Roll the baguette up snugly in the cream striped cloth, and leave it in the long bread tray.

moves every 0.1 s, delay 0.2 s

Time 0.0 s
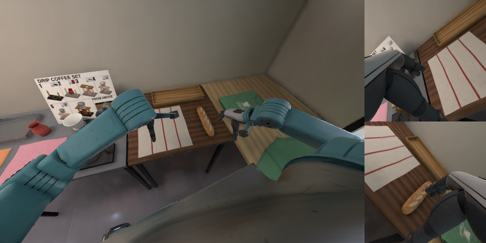C551 R552612332500600500459500591096t515488623i521606624m504606625e622569269 L469593321500600500541500409096t515512623i521394624m504394625e419575269 E476551

hold
B504500498
B514499494
B527497488
B539496483
B549495478
B556495475
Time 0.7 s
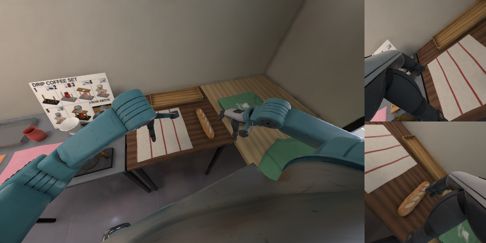C551 R552612333500600500459500591096t515488623i521606624m504606625e622570270 L469593321500600500541500409096t515512623i521394624m504394625e419575270 E476551

B560494473
B560494473
B556494475
B550495478
B541496481
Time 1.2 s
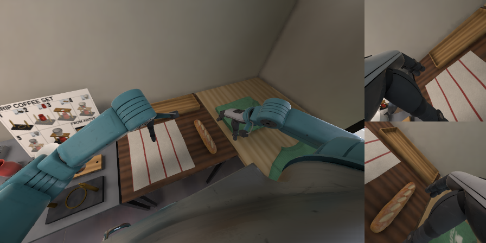C551 R552612332500600500459500591096t515488623i521606624m504606625e623569267 L469593321500600500541500409096t515512623i521394624m504394625e420575264 E476551

B530497486
B517498492
hold
hold
hold
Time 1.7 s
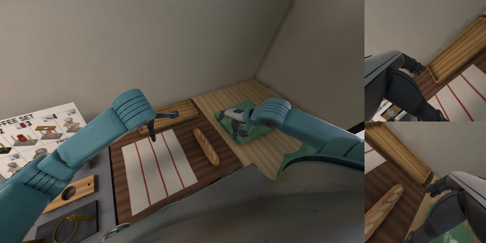C551 R552612332500600500459500591096t515488623i521606624m504606625e623569268 L469593321500600500541500409096t515512623i521394624m504394625e420575268 E476551

hold
hold
hold
hold
hold
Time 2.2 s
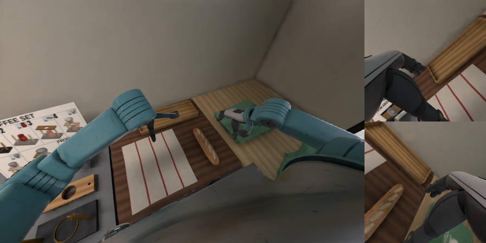C551 R552612332500600500459500591096t515488623i521606624m504606625e622569269 L469593321500600500541500409096t515512623i521394624m504394625e419575269 E476551

hold
E506501
E526507
E556514
E579520
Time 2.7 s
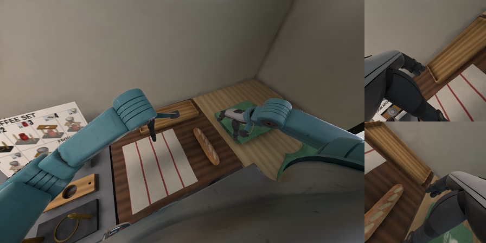C551 R554612332500600500461500592096t515488623i521606624m504606625e623569267 L471593321500600500539500408096t515512623i521394624m504394625e420575270 E477551

E584521
E566516
hold
hold
hold
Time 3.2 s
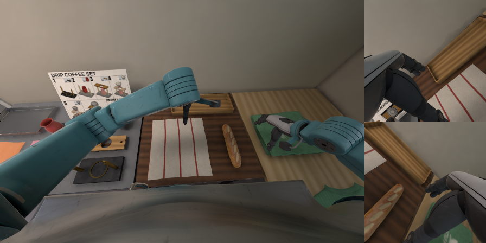C556 R584610309500600500495500600096t515488623i521606624m504606625e627568225 L503592328500600500505500400096t515512623i521394624m504394625e438573297 E497556

hold
hold
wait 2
R498503503500491500500t500505501i500495501m500494500 L488506502500505500500t500495501i500505501m500506500e479495502
R495507505500481500500t500511501i500489501m500489500 L476512504500511500500t500489501i500511501m500511500e459495500
R493508507500476500500t500508501i500488501m500488500 L468516506500514500500t500489501i500512501m500512500e451499494
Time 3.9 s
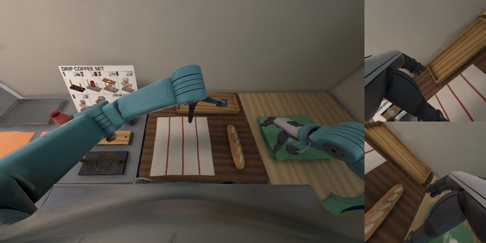C557 R588610304500600500499500600096t515488623i521605624m504606625e627568218 L508592328500600500499500400096t515512623i521395624m504394625e441573301 E500557

R492509508500475500500t500506500i500496500m500495500 L467518506500515500500t500488500i500512500m500512500e450503487
R493509508500474500500t500505500i500497500m500496500 L467518506500515500500t500488500i500511500m500512500e450502483
R493509507500474500500t500510501i500495500m500497500 L466518506499515500500t500488500i500511500m500512500e452501480
R493509507500475501500t500502500i500499500m500498500 L466518506499515500500t500488500i500511500m500512500e456503477
R493509507500476501500t500508500i500496500m500497500e508468534 L467517506500514499500t500489500i500510500m500511500
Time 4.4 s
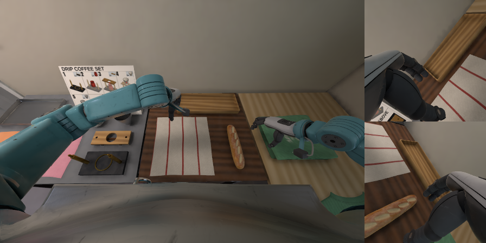C557 R585615308501600500455500589077t515501624i521593626m504593625e632558225 L491601331500600500473500404064t515493624i521414626m504413625e417572297 E500557

R496507507500479500500t500497500i500501500m500499500e503486525 L471514506500512499500t500493499i500505499m500502499
R497506506500482500500t500497500e498512510 L476512505500511500500t500502500i500502500m500501500
R495506505500483500500m500501500 L478512504500510500500t500499500i500501500m500502500
R494508505500481500500 L475514504500511500500t500489499i500508499m500505500
R493508507500477500500 L469516506500513500500t499500500i500501500m500501500
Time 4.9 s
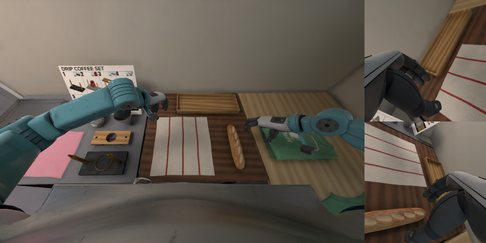C557 R582619312500600500424500565073t515503625i521591626m504591625e635549237 L476608334500600500451500413044t515483624i521425625m504423625e398571286 E500557

R493509508500475500500 L466518506500515500500t500501500m500500501
R493509507500474500500 L466518506500515500500m500499500
R493509507500474500500 L468516506500514500500
R493508507500475500500 L472514506500512500500
R494507506500480500500 L478511505500509500500
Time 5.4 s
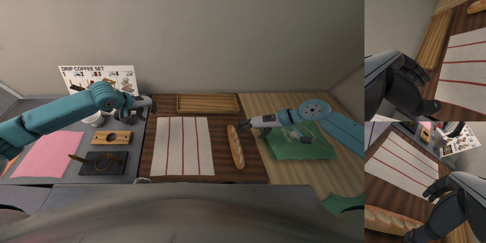C557 R579624315500600500404500527074t515502625i521591626m504592625e629567245 L459617337500600500431500428040t515481624i521426625m504426625e386566277 E500557

R496505505500486500500 L485508503500507500500
R498503502500492500500 L492504501
hold
hold
hold
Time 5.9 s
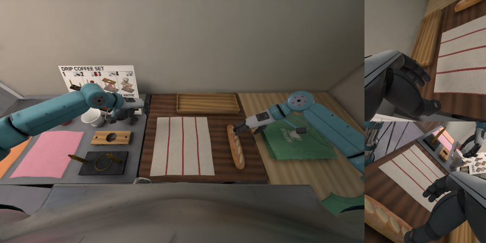C557 R576626317499600500400499499074t515502625i521591626m504592625e622574254 L451622339500600500422500438040t515481624i521426625m504426625e382564273 E500557

hold
hold
L501501499
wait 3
R500501500 L500501500
R500507500e499508500 L500507500e501511499
R500516500e499518500 L500515500e502525498
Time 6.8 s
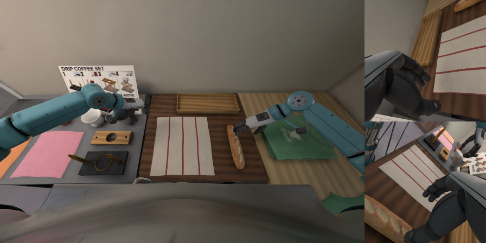C557 R576626317500600500400500500074t515502625i521591626m504592625e622574254 L451622338500600500422500437040t515481624i521426625m504426625e382564273 E500557

R500523501e499524500 L500523500499500500500e502533497
R500525501e499525500 L500526500e503534497
R500525500e499524500 L500526500e502532497
R500522500e500522500 L500522500e501529498
R500517500e502520500 L500517500e500527499
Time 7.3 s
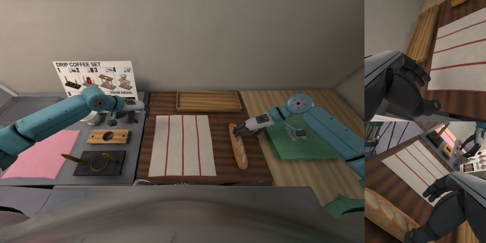C557 R576628315500600499400500500074t515502625i521591626m504592625e622574252 L451624336500600499422500437040t515481624i521426625m504426625e383568270 E500557

R500510500e503515500 L500509500e500522499
Re502507500 Le500512499
hold
hold
hold
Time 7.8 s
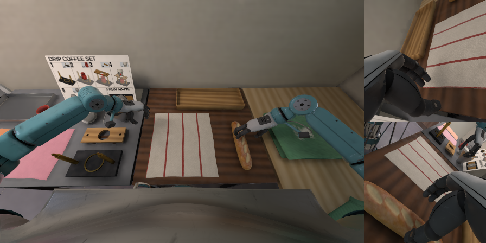C557 R576626313500600500400500500074t515502625i521591626m504592625e623575250 L451621334500600500422500437040t515481624i521426625m504426625e383572267 E500557

hold
R500517499500500499500
R500534498
R500539498
R500534498
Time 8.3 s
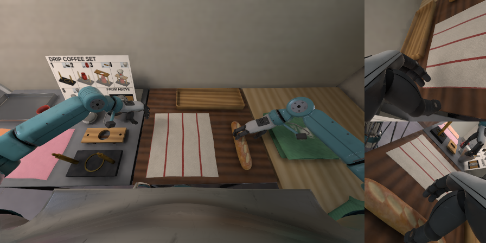C557 R576631313500600500400500500074t515502625i521591626m504592625e622576250 L451622334500600499422500437040t515481624i521426625m504426625e383572267 E500557

R500524499
R500514500
R500506500
R500502500
hold
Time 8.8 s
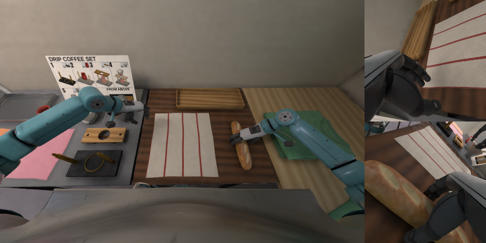C557 R576644313500600500400500500074t515502625i521591626m504592625e618582250 L451621334500600499422500437040t515481624i521426625m504426625e383572267 E500557

Rt500501500i500499500m500497500
Rt500503500i500496500m500495500
Rm500495500
Rt500503500i500496500m500495500
Rt500503500i500496500m500495500
Rt500503500i500496500m500495500
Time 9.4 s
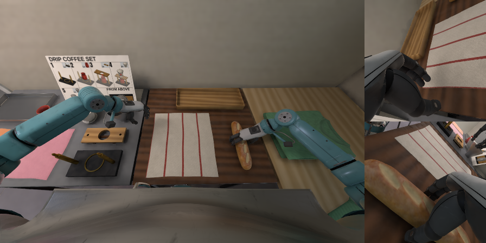C557 R576645313500600500400500500068t515504625i521588626m504587625e618582250 L451622334500600499422500437040t515481624i521426625m504426625e383572267 E500557

Rt500503500i500496500m500495500
Rt500503500i500496500m500495500
Rt500503500i500495500m500495500
Rt500503500i500495500m500500499
Rt500504500i500495500m500502500
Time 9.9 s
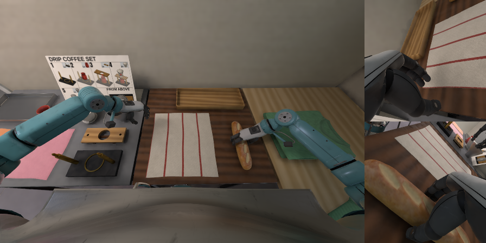C557 R576645313500600500400500500058t515508625i521582626m504580625e618582250 L451622334500600499422500437040t515481624i521426625m504426625e383572267 E500557

Ri500495500
Ri500497499m500498500
Rt500510499i500493499m500495499
Rt501518498i500489498m500493499
Rt501519497i500488498
R500498500t501521497i499485498m500493499
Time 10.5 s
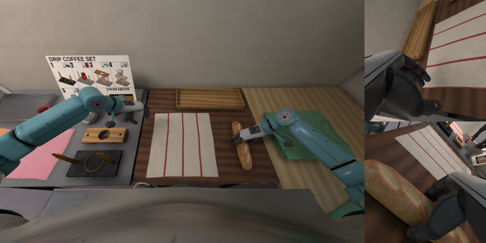C557 R576645313500600500400500500052t515511625i521577625m504579625e618582250 L451622334500600499422500437040t515481624i521426625m504426625e383572267 E500557

R500490500m500492499
R500482500t502520497i499485497
R500482500
R500486500
R500492500
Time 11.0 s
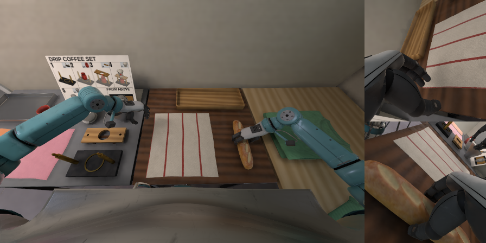C557 R577642312501600500400501500046t515513624i521575626m504575625e619580249 L451622334500600499422500437040t515481624i521426625m504426625e383572267 E500557

hold
hold
R484498503500510500500
R467497506500520500500
R458495507501525500500
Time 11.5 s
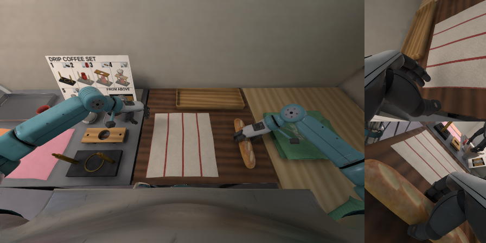C557 R576637312501600500400501500046t515513625i521574625m504575625e620579249 L451622334500600499422500437040t515481624i521426625m504426625e383572267 E500557

R456494508501526500500
R455495507500527501500
R455495507500527501500e475525499
R455495508501527501500
R455497508501527500500
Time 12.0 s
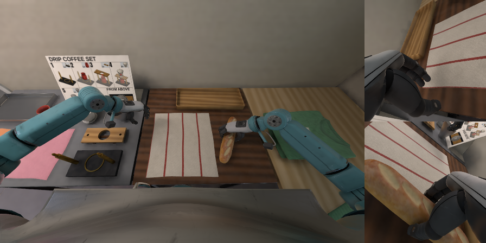C557 R556635316501600500409501542046t515513625i521574625m504575625e615586248 L451622334500600499422500437040t515481624i521426625m504426625e383572267 E500557

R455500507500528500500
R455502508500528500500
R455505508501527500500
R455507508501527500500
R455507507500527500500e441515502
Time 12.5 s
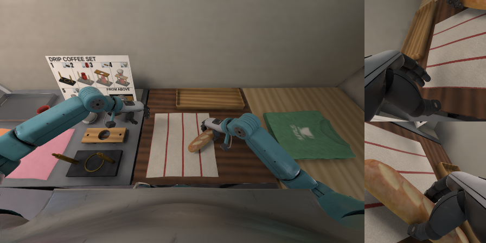C557 R532634321500600500441500581046t515513625i521574625m504575625e593602249 L451622334500600499422500437040t515481624i521426625m504426625e383572267 E500557

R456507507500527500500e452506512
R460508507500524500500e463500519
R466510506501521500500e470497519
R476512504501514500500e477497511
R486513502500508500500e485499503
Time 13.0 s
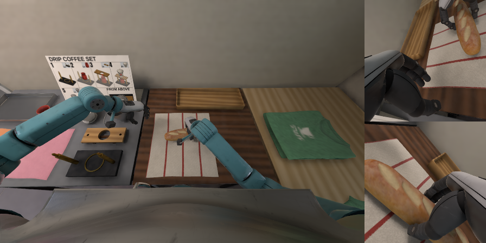C557 R510637324500600500481500598046t515513625i521574625m504575625e565608253 L451622334500600499422500437040t515481624i521426625m504426625e383572267 E500557

R494514499499504500500t500519497i500487498m500493499
R499515499t500516498i500490499m500494499
Rt501506500i500496500m500498500
R502513498t502501500i500500499m500501500
Rt502501500i500501500m500501500
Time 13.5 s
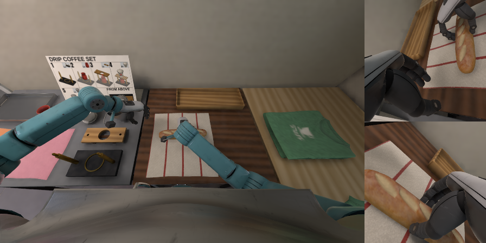C557 R501641327499600502501498600040t514516624i521571625m504573625e557607257 L451621334500600500422500437040t515481624i521426625m504426625e383572268 E500557

Rt501502500i500501500m500501500
Rt501502500i499500500m500501500
Rt501499500i500505500m500506500
Rt500493500i500512500m500513500
Rt500492500i501513500m500513500
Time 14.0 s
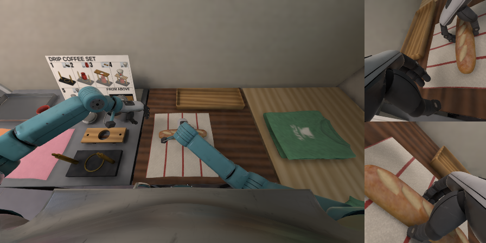C557 R501643326500600501501499600050t515511625i521576625m504576625e557607256 L451621334500600499422500437040t515481624i521426625m504426625e383572267 E500557

R501501500500500500500t500496500i500508500m500506500
Ri500501500
Rt500502500
Rt500501500m500499500
hold
hold
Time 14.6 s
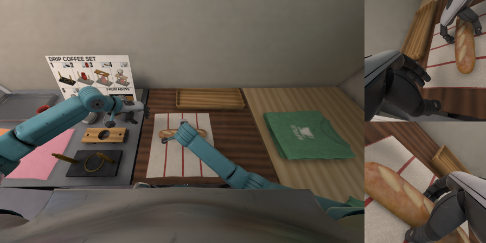C557 R501644326500600500501500600067t515506625i521588625m504588625e558607256 L451621334500600499422500437040t515481624i521426625m504426625e383572267 E500557

R500485499 L505503505501505500500
R500470499500499500500 L509506511501509500500
R503468502500495500500 L511507514500510500500
R508476506499489499500t500502500i500497500m500497500e517494517 L512508513500510500500
R514487512499482499500t500507500i500492500m500492500e532491523 L513508514500511500500
R518496516500477500500t500511500i500488500m500488500e540488522 L514508515500512500500
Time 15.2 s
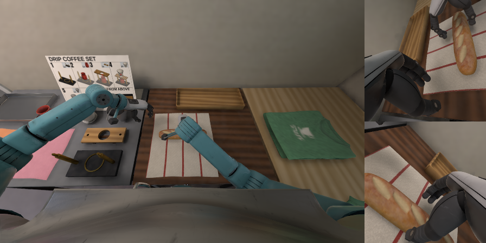C557 R502634326500600500496500600067t515506625i521588625m504588625e558607257 L455624338500600500415500447040t515481624i521426625m504426625e387573271 E500557

R520500518500475501500t500511500i500490500m500490500e540487518 L514508515500512500500
R520501518499474500500t500503500i500495500 L514508515501511500500
R520501518499474500500t500503500i500498500 L513509515500511500500
R520501518500474501500t500500499i500499500 L513509515500512500500
R521501519500474501500t500507499i500494499m500497499 L513508515500511500500
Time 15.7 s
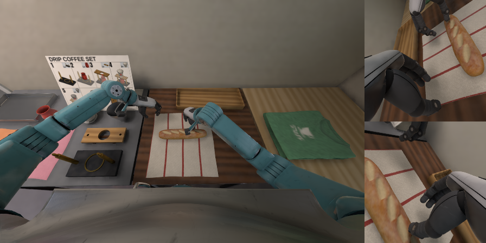C557 R511632335501600500454501589043t515516625i521575625m504575625e576600268 L462628346500600500406500467040t515481624i521426625m504426625e398576281 E500557

R521501519500474501500t500501500i500499500m500499500 L512509514501510500500
R520501518500474500500t500507499i500496499m500497499 L509510513501508501500
R520501518500474500500t500499500i500503500m500501500 L508510512500507501500
R520501518500474500500 L506511510500505500500
R520502518500474501500 L504511509500503500500
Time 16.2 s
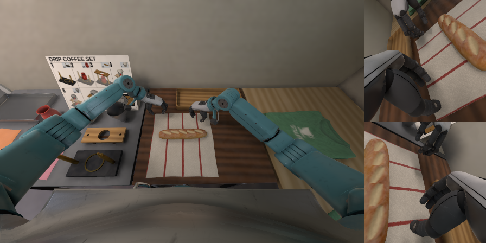C557 R522632344501600500418501557034t516522624i521571625m504572625e589590277 L468633354500600500401500485040t515481624i521426625m504426625e410576290 E500557

R518503518499475500500 L501511508
R516505518500478500500 L501510507
R510512516500485500500 L500509505501500500500
R506517515500492500500 L500507504
R502517511 L500505503
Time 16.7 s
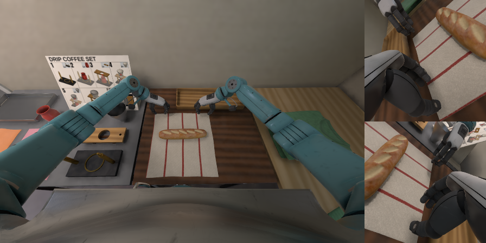C557 R531634353500600500402500520039t515520624i521574625m504574625e586581288 L469639358500600500401500489040t515481624i521426625m504426625e420576294 E500557

R501513507 L500503502
R501507504
R500502501
L500500500
hold
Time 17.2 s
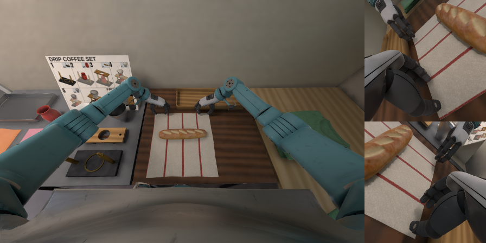C557 R533641358500600500401500513039t515520624i521574625m504574625e578579293 L469641359500600501401500489040t515481624i521426625m504426625e422576295 E500557

R500501500 L500501500
R500506501500499500500 L499505500
R499510502 L499509499499499500500
R499511501501499500500 L499510499
R499509500 L500509499
R500506500 L500506500
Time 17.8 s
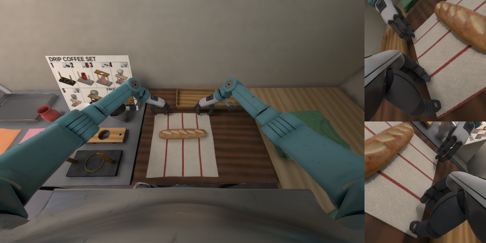C557 R533643359500600500401500512039t515520624i521574625m504574625e576579293 L469643359500600500401500488040t515481624i521426625m504426625e423577295 E500557

R500504501 L500503500
hold
hold
Rt499500501m500501501
Lm500501500
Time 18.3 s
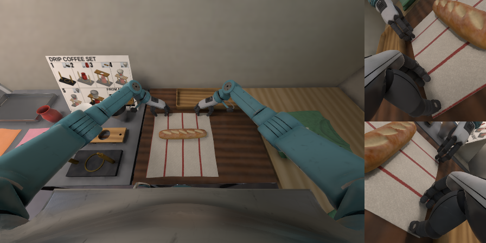C557 R532646359500600501401500512039t516519624i521574625m504574625e574579294 L469646359500600500401500488040t515481624i521426625m504426625e424577295 E500557

Lt500499500
L500502500m500501501
R500503500t499504499i500499500m500497500 Lt500497500i500503500m500502500
Rt499506500i500496501m500495500 Lt500495500i500505500m500505500
R499503500m500495500 L501502500i500505500m500505500
R499503500t500505500i500495500m500495500 Lt500496500i500505500m500505500
R499503499t500506500i500493500m500495500 L501502500t500497500i500506500m500505500
R498503499t500506500i500493500m500495500 L502502501t500497500i500506500m500505500
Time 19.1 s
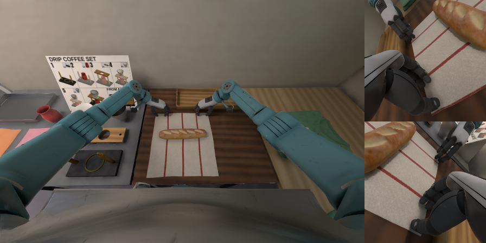C557 R532646359500600501401500512033t515523625i521572626m504570625e574579294 L469646359500600500401500488032t515477624i521429626m504429625e425577295 E500557

Rt500506500i500493500m500494500 Lt500496500i500506500m500505500
R499504500t500506499i500492499m500494499 L501503500i500507499m500505500
R499504500t500506500i500491499m500494500 L501503500t500496500i500507499m500505500
R500504499t500505500i500491499m500495500 L501503500t499496500i500507499m500506499
R500504499t500505500i500498499m500495500 L501502500t500496500i500506500m500505500
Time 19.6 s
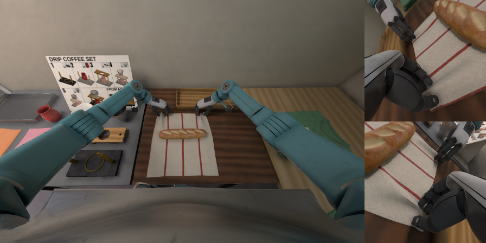C557 R530646359500600501401499512016t515531625i521564626m504561625e573579294 L471646359500600500401500488020t516472624i521436626m504436626e425577295 E500557

R500504499t500506500m500495500 L501502500t500496500i500505500m500505500
R499503499t500506500m500495500 L502502500t500496500i500505500m500505500
Rt500506500m500494500 Lt500496500i500506500m500506500
R499504499t500508499m500494499 L501502500t500495500i500505500m500506500
R499504499t500509499 L501503500t500495500i500506499m500506500
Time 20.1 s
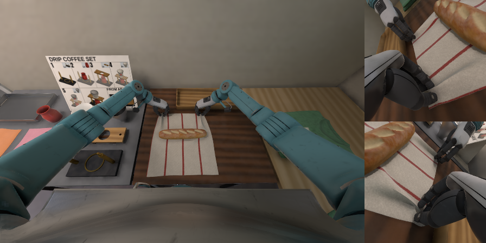C557 R530645359500600501401500512005t515537625i521561625m504555626e573579294 L472646359500600500401500488007t515466624i521446626m504443626e426577295 E500557

Rt500505499i500499500m500497499 Lt500495500i500505499m500506500
Rt501507497i500496499m501497498 Lt500494500m500506500
Rt502510496i500493498m501495498 Lt500497499i499503499m500502499
Rt502510496 Lt500491497i499507497m500503498
Rm500495498 Lt501487496i499510497m500505498
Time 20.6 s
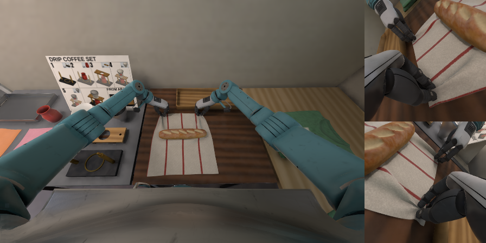C557 R529646359500600501401500512000t515544624i521560625m504551626e573579294 L473645359500600500401500488000t515463626i522449626m504449626e426577296 E500557

Lt501485495i499510496m500505498
Rt501508497
R500496498 L499497499
R500485495 L499486496
R500479494 L500479494
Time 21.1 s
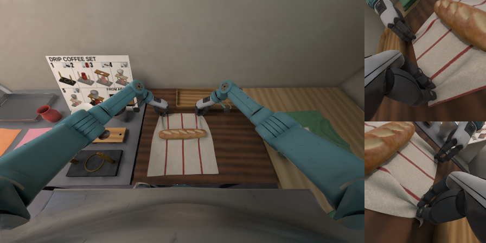C557 R529646359500600501401500512000t515546624i521559625m504549625e573579294 L472645359500600500401500488000t515463625i522450626m503452625e426577295 E500557

R500481494 L500480494
R500488497 L500488496
hold
R500499500
L500500500
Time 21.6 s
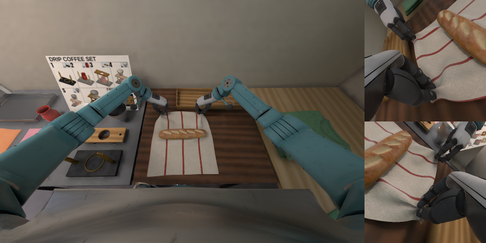C557 R529638357500600501401500512000t516546623i521559625m504548625e579580292 L472637356500600500401500488000t515463625i522450626m503452625e419577294 E500557

hold
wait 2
R500487489 L500487489501500500500
R501474477501500500500 L500474477502499500500e466498486
R501470467502500500500 L500469467503499500500
R500472463503499500500 L501472463504500499500
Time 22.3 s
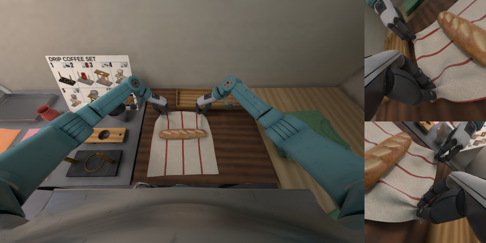C557 R529637356500600501401500512000t516546623i521559625m504548625e581580291 L472637356500600500401500488000t515463625i522450626m503452625e417577292 E500557

R501479459504499500500 L501480459504501499500
R501488456505500501500 L500488456505500500500
R501500454507500501500e531506467 L500499454507500500500
R501510455510500500500 L501510455510500500500
R500520460513500500500 L501520460513500500500
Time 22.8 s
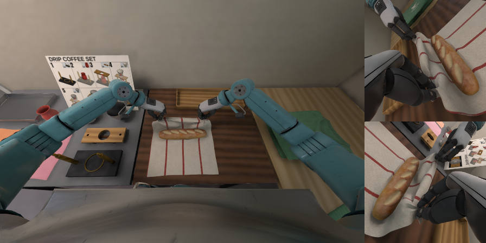C557 R529623335500600508401499511000t516546623i521559625m504548624e599584277 L472623335500600509401501487000t515463625i522450626m503452625e398576281 E500557

R500526466514500501500 L500526466515500500500
R500527475514499501500 L500528475514501500500
R500525484512499500500 L501525484511501500500
R500520492508500500500 L501519492507500500500
R500513497504500500500 L500513497504500500500
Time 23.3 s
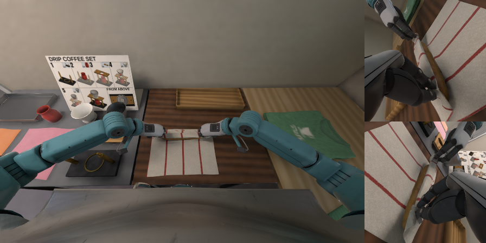C557 R530633317500595531401496511000t516546623i521559625m504548624e610588258 L472633317500595532401504488000t515463625i522450626m503452625e388581263 E500557

R501507499t500501499i499498499m500503500 L500507500502500500500t501491497i499504498m501498499
R500502500t500490501i500503500m500510501 Lt500502499i499491501m501489500
Rt499483501i500506501m500516502 Lt500509499i499486500m500486500
Rt499483501i500506501m500514501 Lt500511500i499484500m500485501
Li500491499m500492500
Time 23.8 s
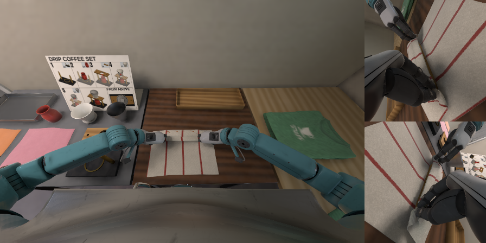C557 R530639315500592539401495510000t516544623i521560624m504551624e610589252 L473639315500592539401505488000t515462624i522447626m504448625e388584258 E500557

Li500497499
Lt500501500m500499500
Rm500501500
hold
hold
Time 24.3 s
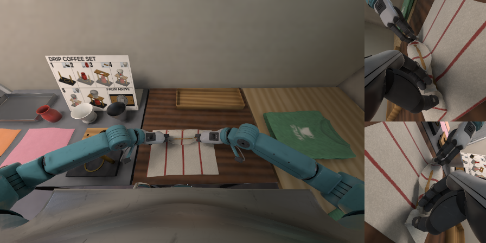C557 R530639315500592538401496510023t515528624i521565625m504565625e610589252 L473639315500592539401505488023t515472624i521434625m504434625e388584258 E500557

hold
hold
hold
L499500501
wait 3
R500493491495500500500t500495500i500506500m500506500 L500493491496500500500t500506500i500494500m500494500
R500487481490501500500t500492500i500509500m500509500 L499486480491500500500t500508500i500492500m500492500
R502488470487501500500i500507500m500507500 L498488469487500500500
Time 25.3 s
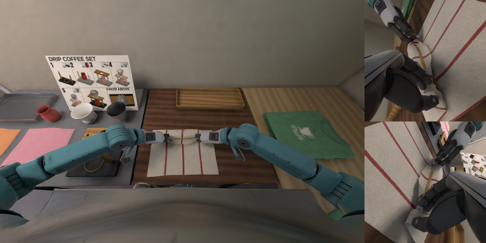C557 R530638314500593538401496510023t515527624i521566625m504566625e610589252 L472638315500592538401505488024t515472624i521434625m504434625e388584258 E500557

R504495461485500500500 L496494461484501500500
R506500456484500500500 L495500455483501500500
R506504454484500500500 L494504453483500500500
R505509456486500500500 L495509456486500500500
R504512461489500500500 L497512461489500500500
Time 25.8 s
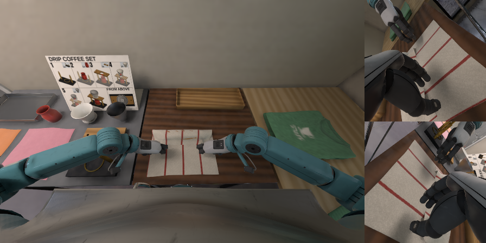C557 R531635297500599516401498512039t515520624i521574626m504574625e615586250 L471635297500599517401502488039t515480624i521426625m504426625e384579256 E500557

R502512472494500500500 L499512472
R501510484 L499510483498500500500
R500506493 L499506492
R500502498
hold
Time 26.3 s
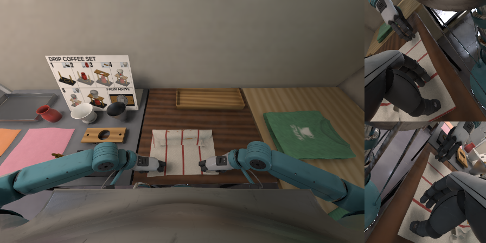C557 R533640279500600500401500512039t515520624i521574626m504574625e618584243 L469640278500600501401500488039t515480624i521426625m504426625e381578250 E500557

hold
R501506502499499500500 L501506502499499500500
R502511504 L502511502
R501512504500499500500 L502512502
R501510503500499500500 L502510501
R500506501 L501507501500499500500
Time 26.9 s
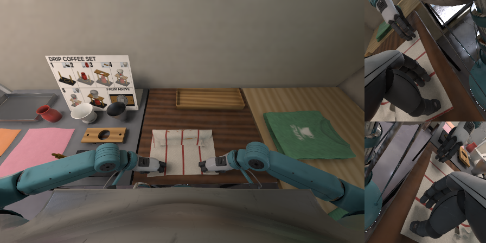C557 R533643279500600500401500511039t515520624i521574626m504574625e618584243 L469643279500600500401500487039t515480624i521426625m504426625e382580249 E500557

R500504500t500504500i500497500m500497500 L500504500t500497500i500502500m500502500
R499503500t500506500i500495500m500495500 L500502500t500494500i500504500m500504500
Ri500495500m500495500 L501502500m500504500
R499503500t500505500i500494500m500495500 Li500504500m500504500
R499503499t500505500i500494500m500495500 L502502500t500495500i500504500m500504500
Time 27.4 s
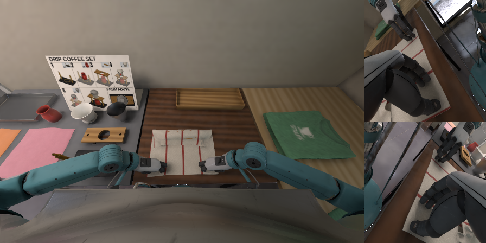C557 R533646280500600500401500510035t515521624i521572626m504572625e617585243 L470646279500600500401500486036t515479624i521427625m504428625e383581249 E500557

R498503499i500493500m500495500 L502502500m500504500
Rt500505500i500493499m500495500 L502502500t500495500i500504500m500504500
R499503499t500505500i500492499m500495500 L502502500t500495500i500504500m500504500
R499503499t500505500i500493500m500495500 L502502500t500495500i500504500m500504500
R498503500t501505500i500494500m500495500 L502502500t500495500i500505500m500504500
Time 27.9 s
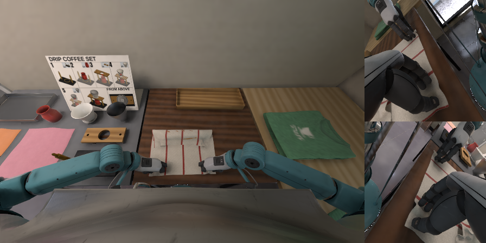C557 R532645280499600500401499510023t515527625i521566626m504564625e616586243 L471645279500600500401500486027t515474625i521432625m504434625e383582250 E500557

R498503500t501506500i500493500m500495500 L502502500t500495500i500505500m500504500
R499503499t500506500i500492499m500495500 L502503500t501494500i500505500m500504500
R499503499t500506500i500492499m500494500 L501503500t501494500i500506500m500505500
R499503499t500506500i500492499m500494500 L501503500t500494500i500506500
Rt500506500i500492499m500494500 L501503500t500494499i500507499m500505500
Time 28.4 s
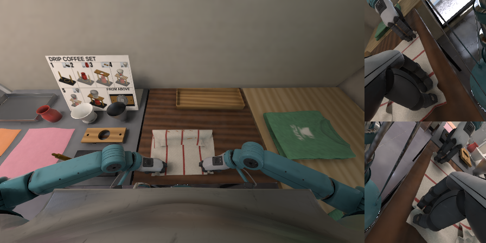C557 R531645280499600500401500510007t515534625i521557626m504556626e615587244 L473645279500600500401500486014t515468625i521438626m504441625e384583250 E500557

R500503499t500507499i500493498m500494499 Lt500494499i500508499m500505500
Rt501506499m500498499 Lt500495500i500507499m500505500
Rt501511497i499493498m500496498 L499503499t500496500i500502499m500506499
Rt502515495i498490496m501495497 Lt500495500m500506499
Rt502516495m501494497 Lt500494499m500506499
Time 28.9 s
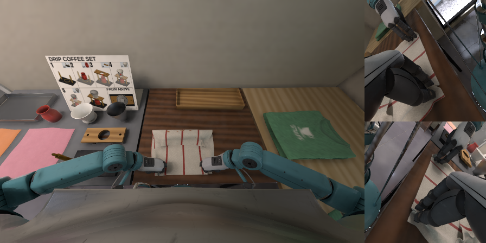C557 R530645280500600500401500510000t514537626i522551626m504550626e614587244 L473645279501600500401501486000t515460624i521444626m504447626e385583250 E500557

Lt500495500m500502499
Lt501494498i499504499m500503498
Ri499489496 Lt501490496i499507498m501505497
R500496502 L498496502t502486495i499510497m501508497
R500485504 L498485505
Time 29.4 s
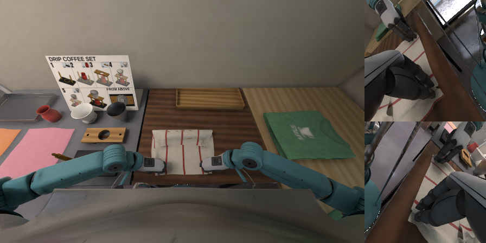C557 R530645280500600500401500510000t514538625i521552626m504550626e614587244 L474645279501600500401501486000t515459626i521444625m504448626e385584250 E500557

R500479506 L499479506
R501482505 L499482504
R501489503 L500489502
hold
R500499500 L500499501
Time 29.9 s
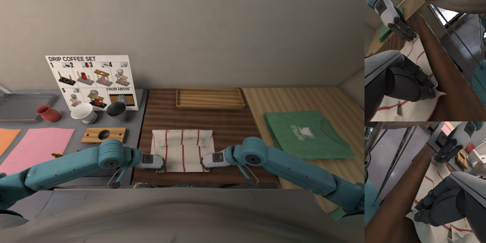C557 R530639282500600500401500510000t515538626i522551626m504550626e615586246 L473639281500600500401500486000t515459625i521446625m504449627e384581252 E500557

hold
hold
hold
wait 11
R500487509 L499487509
R500474519 L499474518
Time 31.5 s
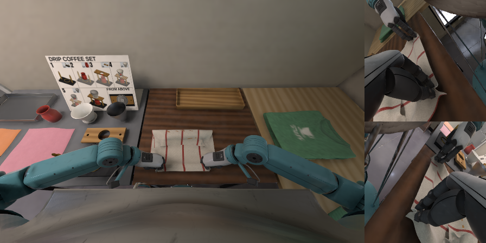C557 R530637282500600500401500510000t515538625i522551626m504550626e616585246 L473637281500600499401500486000t515459625i521446625m504449627e384581252 E500557

R500467524 L499467524
R499466525499500499500 L499466525499500500500
R499468527 L499467527
R500471531499500500500 L499471531499500500500
R499476535498500500500 L499476535
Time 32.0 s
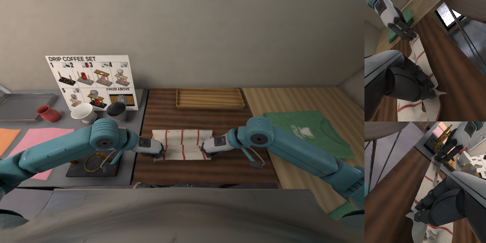C557 R530625291500600499401500510000t515538625i522551626m504550626e614584255 L473625290500600499401500486000t515459625i521446625m504449627e384578260 E500557

R499481538498500500500 L499481538498500500500
R499486540498500500500 L499487540498500500500
R500492542498500500500 L499492542498500500500
R499499543498500500500 L499498542498500500500
R499505542498500500500 L499505542498500500500
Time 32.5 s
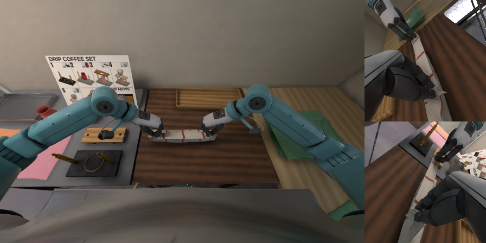C557 R529612312500600496401501510000t515538625i522551626m504550626e608581270 L473612311500600496401500486000t515459625i521446625m504449627e389575272 E500557

R499512540498500500500 L499512541497500500500
R500518538497500499500 L499518539497500500500
R500524535497500499500 L499524535497500501500
R499528530497500500500 L499528530497499501500
R500530523497501500500 L499530523497499500500
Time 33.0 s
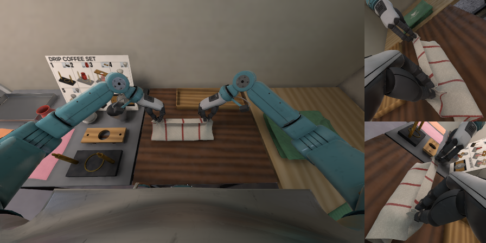C557 R529618333501599489400502510000t515538626i522551626m504550626e597580283 L472618333501599490401499487000t515459625i521446625m504449627e400575283 E500557

R500531516497501499500 L499531516497500500500
R500530510497500499500 L499530511497500500500
R500528507497500500500 L499528507497500501500
R501525503498500500500 L500525503498500501500
R501522500 L500522499499500500500
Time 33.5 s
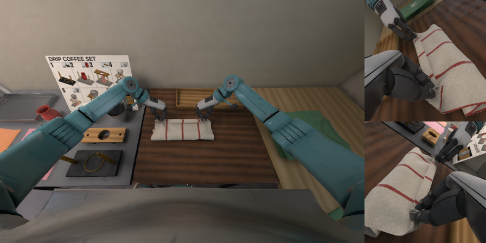C557 R529633343500598482400502510000t515538626i522551626m504550626e585581289 L472633342501598483401498487000t515459625i521446625m504449627e412578289 E500557

R500517498499500499500 L499517498499499500500
R500511497 L499511498
Rt501509497i499496498m500500499 Lt501492497i500504498m500502497
Rt501498498i499509501m500509499 L500501499t501504499i500495500m500492499
Rt500491499i499513500m500516500 Lt500512499i500489500m500487499
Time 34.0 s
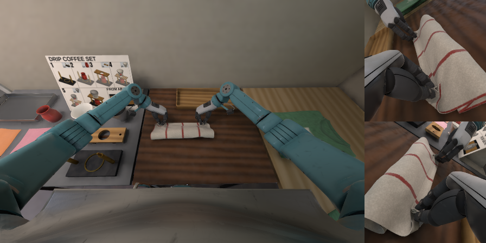C557 R529642342501598480400503510000t515538626i522551626m504550626e580582289 L472642342501598480401498486000t515459625i521446625m504449627e417581289 E500557

Rt501490499i499514499m500514500 L500500500t500514499i500489500m500486499
Ri500511498 Lm500492500
Ri500506499 Lt500505500
Rt500499500i500502500
hold
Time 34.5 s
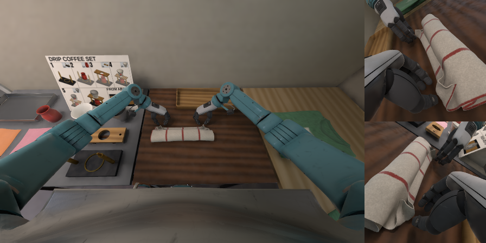C557 R529642342501598480401503510022t515528624i521565625m504566625e580582289 L472642342500598480401498486023t515472624i521434625m504434625e416581289 E500557

Li500501500
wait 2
R500489502503500501500t500494500i500506500m500506500 L500494501502500500500t500505500i500494500m500494500
R499478503506501501500t500488500i500512500m500512500 L500489501503500500500t500509500i500490500m500491500
R498475501507504500500t500484500i500516500m500516500 L500486502504500500500
R495478498506508500500t500483500i500517500m500517500 L500485502504500500500e490493500
R491485495505515500500t500482500i500517500m500517500 L498484501504499500500i500499500
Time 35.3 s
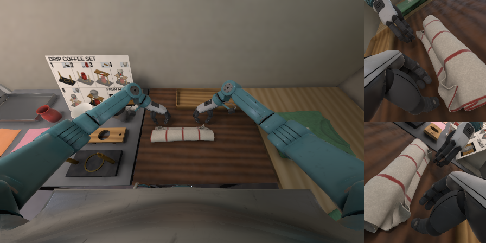C557 R529638343500599484401502510034t515522624i521572625m504572625e583582288 L472640342500598483401498486033t515477624i521429625m504429625e415581289 E500557

R487492490503521500500t500486500i500513500m500513500 L496484499503498500500
R484495487502524500500 L494485497503496500500
R483496486502525499500 L491485496503493501500t500502500i500498500m500498500
R483497486502526499500 L486486495503490501500t500508500i500492500m500492500
R483497486502526500500 L484486493503489500500t500510500i500490500m500490500
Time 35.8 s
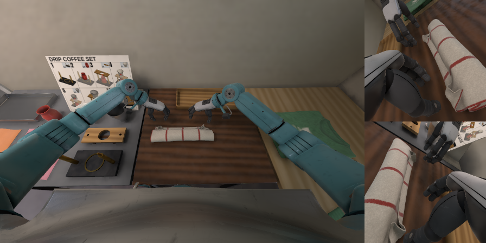C557 R523631340498600493408501539081t515499624i521595625m504595625e591586280 L471632342500599490401499483042t515482624i521425625m504425625e408578287 E500557

R482497486502526500500 L483487491502488500500
R483498486502526500500 L482487491502487501500
R483498486502526500500 L481487490502487501500
R483497486503526499500 L482486491502487500500
R483497487503526499500 L483487491502487500500
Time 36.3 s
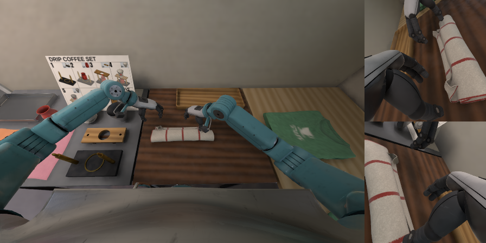C557 R514629333497600498436500577083t515498624i521596625m504596625e587595272 L462625339500600495407498463061t515491624i521415625m504415625e395576279 E500557

R483497487502526499500 L484488491502488501500
R483497487502526499500 L486490492502490501500
R484498487502524499500 L488492494501492500500
R488498490502518499500 L492494496501494500500
R492498494501512499500 L495497498
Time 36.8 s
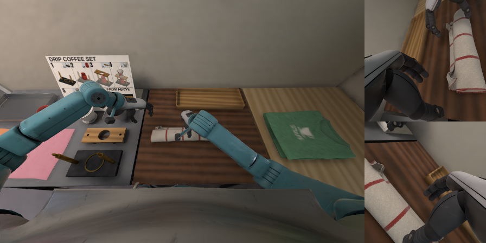C557 R505628326498600503479496598083t515498624i521596625m504596625e571603264 L453618334500600499418500443062t515492624i521415625m504415625e385572269 E500557

R496500497500506499500 L498499499500499500500
hold
R500500500500500500500
hold
R500502501
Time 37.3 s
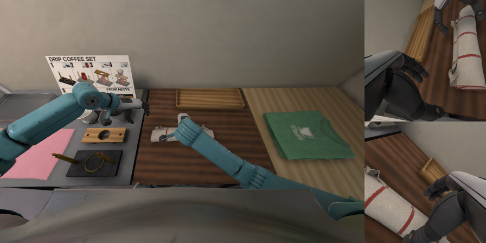C557 R501627323500600505499495600083t515498624i521596625m504596625e562605261 L451616333500600500421500438062t515492624i521415625m504415625e382570267 E500557

R500513502500499500500
R500524503500498500500
R500529503500498500500
R500527503500498500500
R500524501
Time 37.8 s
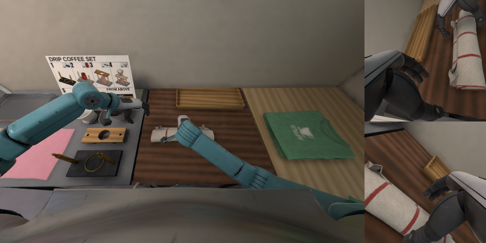C557 R501634324500600505498495600083t515498624i521596625m504596625e563605260 L451616333500600500421500438062t515492624i521415625m504415625e382570267 E500557

R500520500
R500514500
R501509500
R500505500
hold
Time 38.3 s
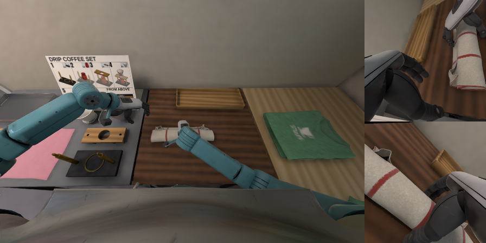C557 R501644324500600505496495600083t515498624i521596625m504596625e564606258 L451616333500600500421500438062t515492624i521415625m504415625e382570267 E500557

hold
Rt500503500i500497500m500497500
Rt500505500i500495500m500495500
Rt500505500i500495500m500495500
Rt500505500i500495500m500495500
Rt500505500i500495500m500495500
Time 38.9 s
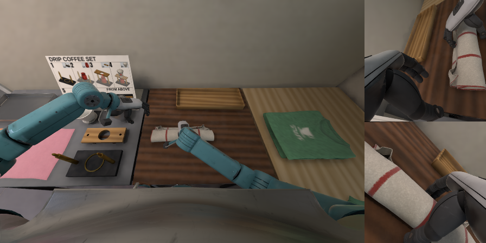C557 R501645324499600505496495600075t515501624i521592625m504592625e564606257 L451616333500600500421500438062t515492624i521415625m504415625e382570267 E500557

Rt500505500i500495500m500495500
Rt500505500i500495500m500495500
Rt500504500i500495500m500495500
Rt500504500i500495500m500495500
Rt500504500i500495500m500495500
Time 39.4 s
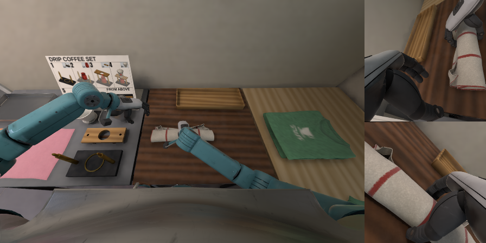C557 R501645324499600505496495600061t515508624i521584625m504585625e564606257 L451616333500600500421500438062t515492624i521415625m504415625e382570267 E500557

Rt500505500i500495500m500495500
Ri500495500m500495500
Rt499500500i500495500m500494500
hold
Rt500501500i500495500m500494499
Rt500501500i500495500m500494499
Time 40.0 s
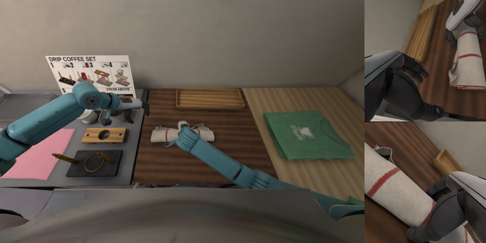C557 R501645324499600505496495600057t515507624i521580626m504579626e564606257 L451616333500600500421500438062t515492624i521415625m504415625e382570267 E500557

Ri500494500m500494499
Rt500502500m500494500
Rt500502500i500494499m500494499
Ri500493499m500494499
Rm500493499
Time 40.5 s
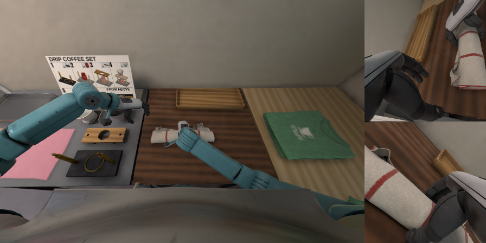C557 R501645324499600505496495600057t515503624i521576626m504575626e564606257 L451616333500600500421500438062t515492624i521415625m504415625e382570267 E500557

Rt500504501
Rt500507500i500498499m500498499
Rt501515501i500494499m500497499
Rt501521500i500491498m500495498
Rt501521500i500489498
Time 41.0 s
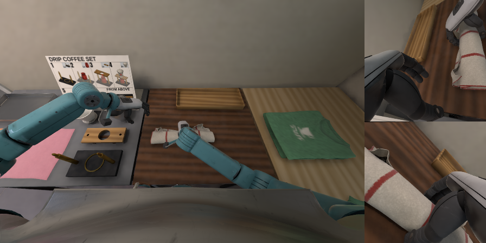C557 R501645324499600505496495600056t515501624i521573625m504573626e564606257 L451616333500600500421500438062t515492624i521415625m504415625e382570267 E500557

R500498500
R500490500
R500480501e501498507
R500473501m500493498e500497509
R501473500e498497508
R500478500
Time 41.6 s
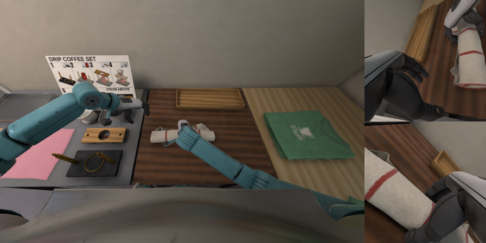C557 R501641324499600505496495600055t515503624i521574625m504574626e564606258 L451616333500600500421500438062t515492624i521415625m504415625e382570267 E500557

R500485500
R500493500
hold
R500499500
hold
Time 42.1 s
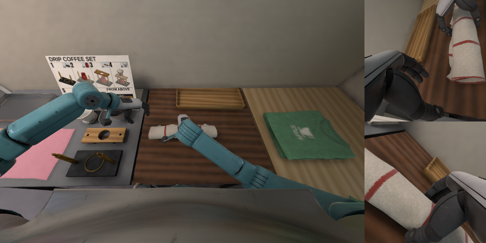C557 R501631324499600505496495600055t515503624i521574625m504574626e563605261 L451616333500600500421500438062t515492624i521415625m504415625e382570267 E500557

hold
hold
hold
hold
R500500500
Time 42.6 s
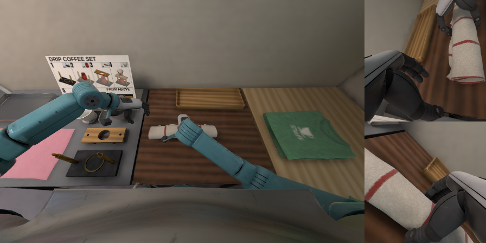C557 R501631324499600505496495600055t515503624i521574625m504574626e563605261 L451616333500600500421500438062t515492624i521415625m504415625e382570267 E500557

hold
hold
hold
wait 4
R514500511
R527500522
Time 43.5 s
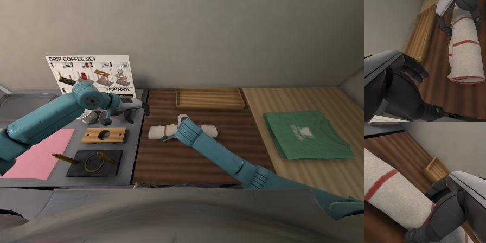C557 R501631324499600505496495600055t515503624i521574625m504574626e563605261 L451616333500600500421500438062t515492624i521415625m504415625e382570267 E500557

R535500528500501500500
R537500529
R538499530500501500500
R538499530e524490511
R538500530500501500500e523489511
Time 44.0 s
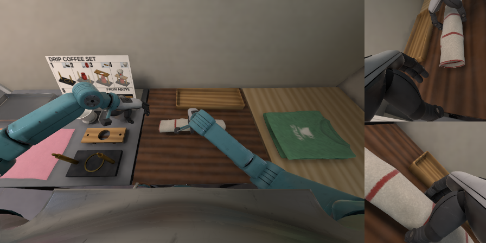C557 R515631335500600505497495600055t515503624i521574625m504574626e572603264 L451616333500600500421500438062t515492624i521415625m504415625e382570267 E500557

R538500530e520489510
R537500530501501500500e517490509
R535500530501502500500e514489510
R528500530
R520501531
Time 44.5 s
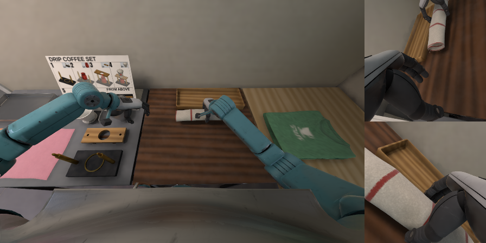C557 R533632349500600505498495600055t515503624i521574625m504574626e583598269 L451616333500600500421500438062t515492624i521415625m504415625e382570267 E500557

R510502531
R503502532
R500503533
R499503533
R499503532
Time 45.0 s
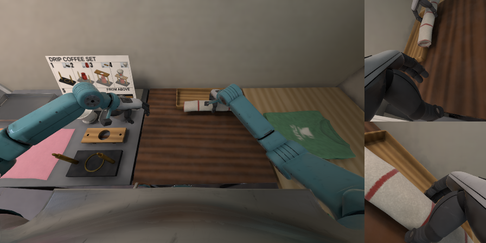C557 R544633368500600505500495600055t515503624i521574625m504574626e582592278 L451616333500600500421500438062t515492624i521415625m504415625e382570267 E500557

R500504530
R500506526
R500509522
R499511517
R499513514
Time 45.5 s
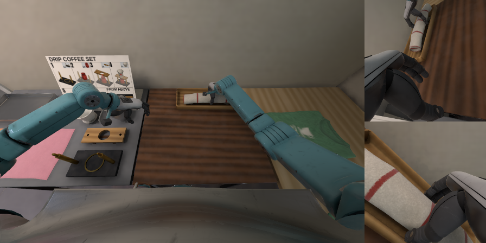C557 R544635384500600505500495600055t515503624i521574625m504574626e572584290 L451616333500600500421500438062t515492624i521415625m504415625e382570267 E500557

R500513512
R500512510
R500508506
R500505503500500499500i500489498m500494498
Rt501515500i500496499m500499499
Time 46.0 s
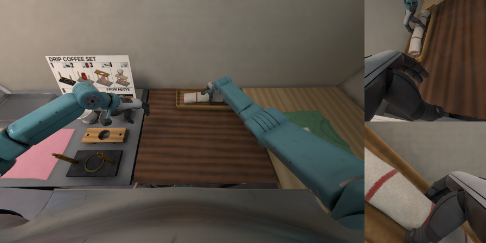C557 R544642392500600505500495600055t515503624i521574625m504574626e562576297 L451616333500600500421500438062t515492624i521415625m504415625e382570267 E500557

Rt500506500i500508500m500510500
Rt500499500i500516500m500517500
Rt500496500i500516500m500516500
Rt500495500m500509500
Rt500498500i500503500
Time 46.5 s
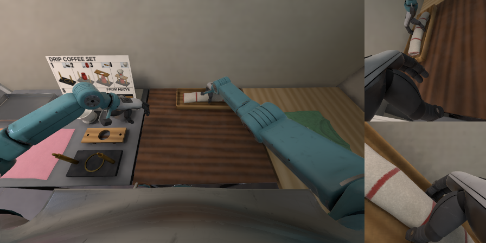C557 R544643392500600505500495600062t515506624i521582626m504583626e560574299 L451616333500600500421500438062t515492624i521415625m504415625e382570267 E500557

hold
hold
hold
R500488500
R500476498
R500468495
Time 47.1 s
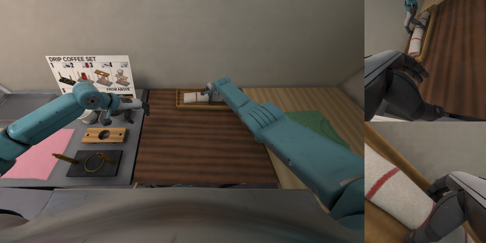C557 R544643392501600505500495600075t515502624i521592626m504592626e560574298 L451616333500600500421500438062t515492624i521415625m504415625e382570267 E500557

R500468490t500497500i500503500m500503500
R500469481t500491500i500509500m500509500
R501471470t500487499i500513499m500514500e530517482
R501473461e531517479
R500475457m500505499e528515478
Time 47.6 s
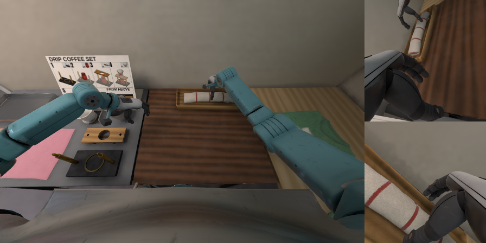C557 R544626386501600506500494600088t515495625i521599626m504598626e571581293 L451616333500600500421500438062t515492624i521415625m504415625e382570267 E500557

R500476456
R500477458
R500482467
R500488478
R500495490
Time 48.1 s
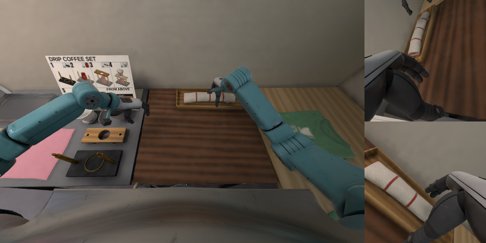C557 R544614366501600506500494600096t515488623i521605624m504606625e585588282 L451616333500600500421500438062t515492624i521415625m504415625e382570267 E500557

R499498497
hold
hold
hold
hold
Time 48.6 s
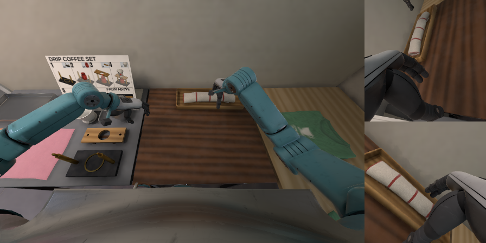C557 R544611360501600505500495600096t515488623i521605624m504606625e587589279 L451616333500600500421500438062t515492624i521415625m504415625e382570267 E500557

hold
hold
hold
hold
hold
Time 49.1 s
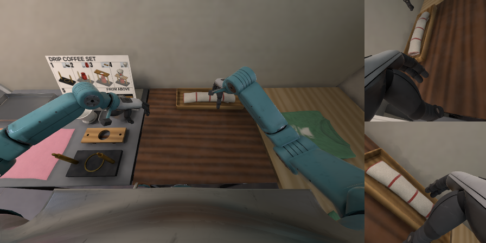C557 R544611360501600505500495600096t515488623i521605624m504606625e587589279 L451616333500600500421500438062t515492624i521415625m504415625e382570267 E500557

hold
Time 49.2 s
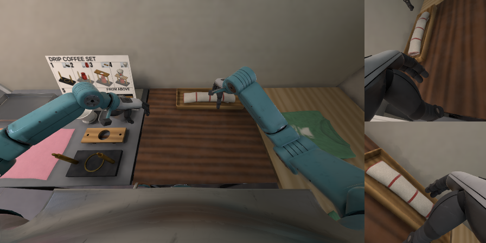C557 R544611360501600505500495600096t515488623i521605624m504606625e587589279 L451616333500600500421500438062t515492624i521415625m504415625e382570267 E500557

hold
hold
hold
hold
hold
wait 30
done
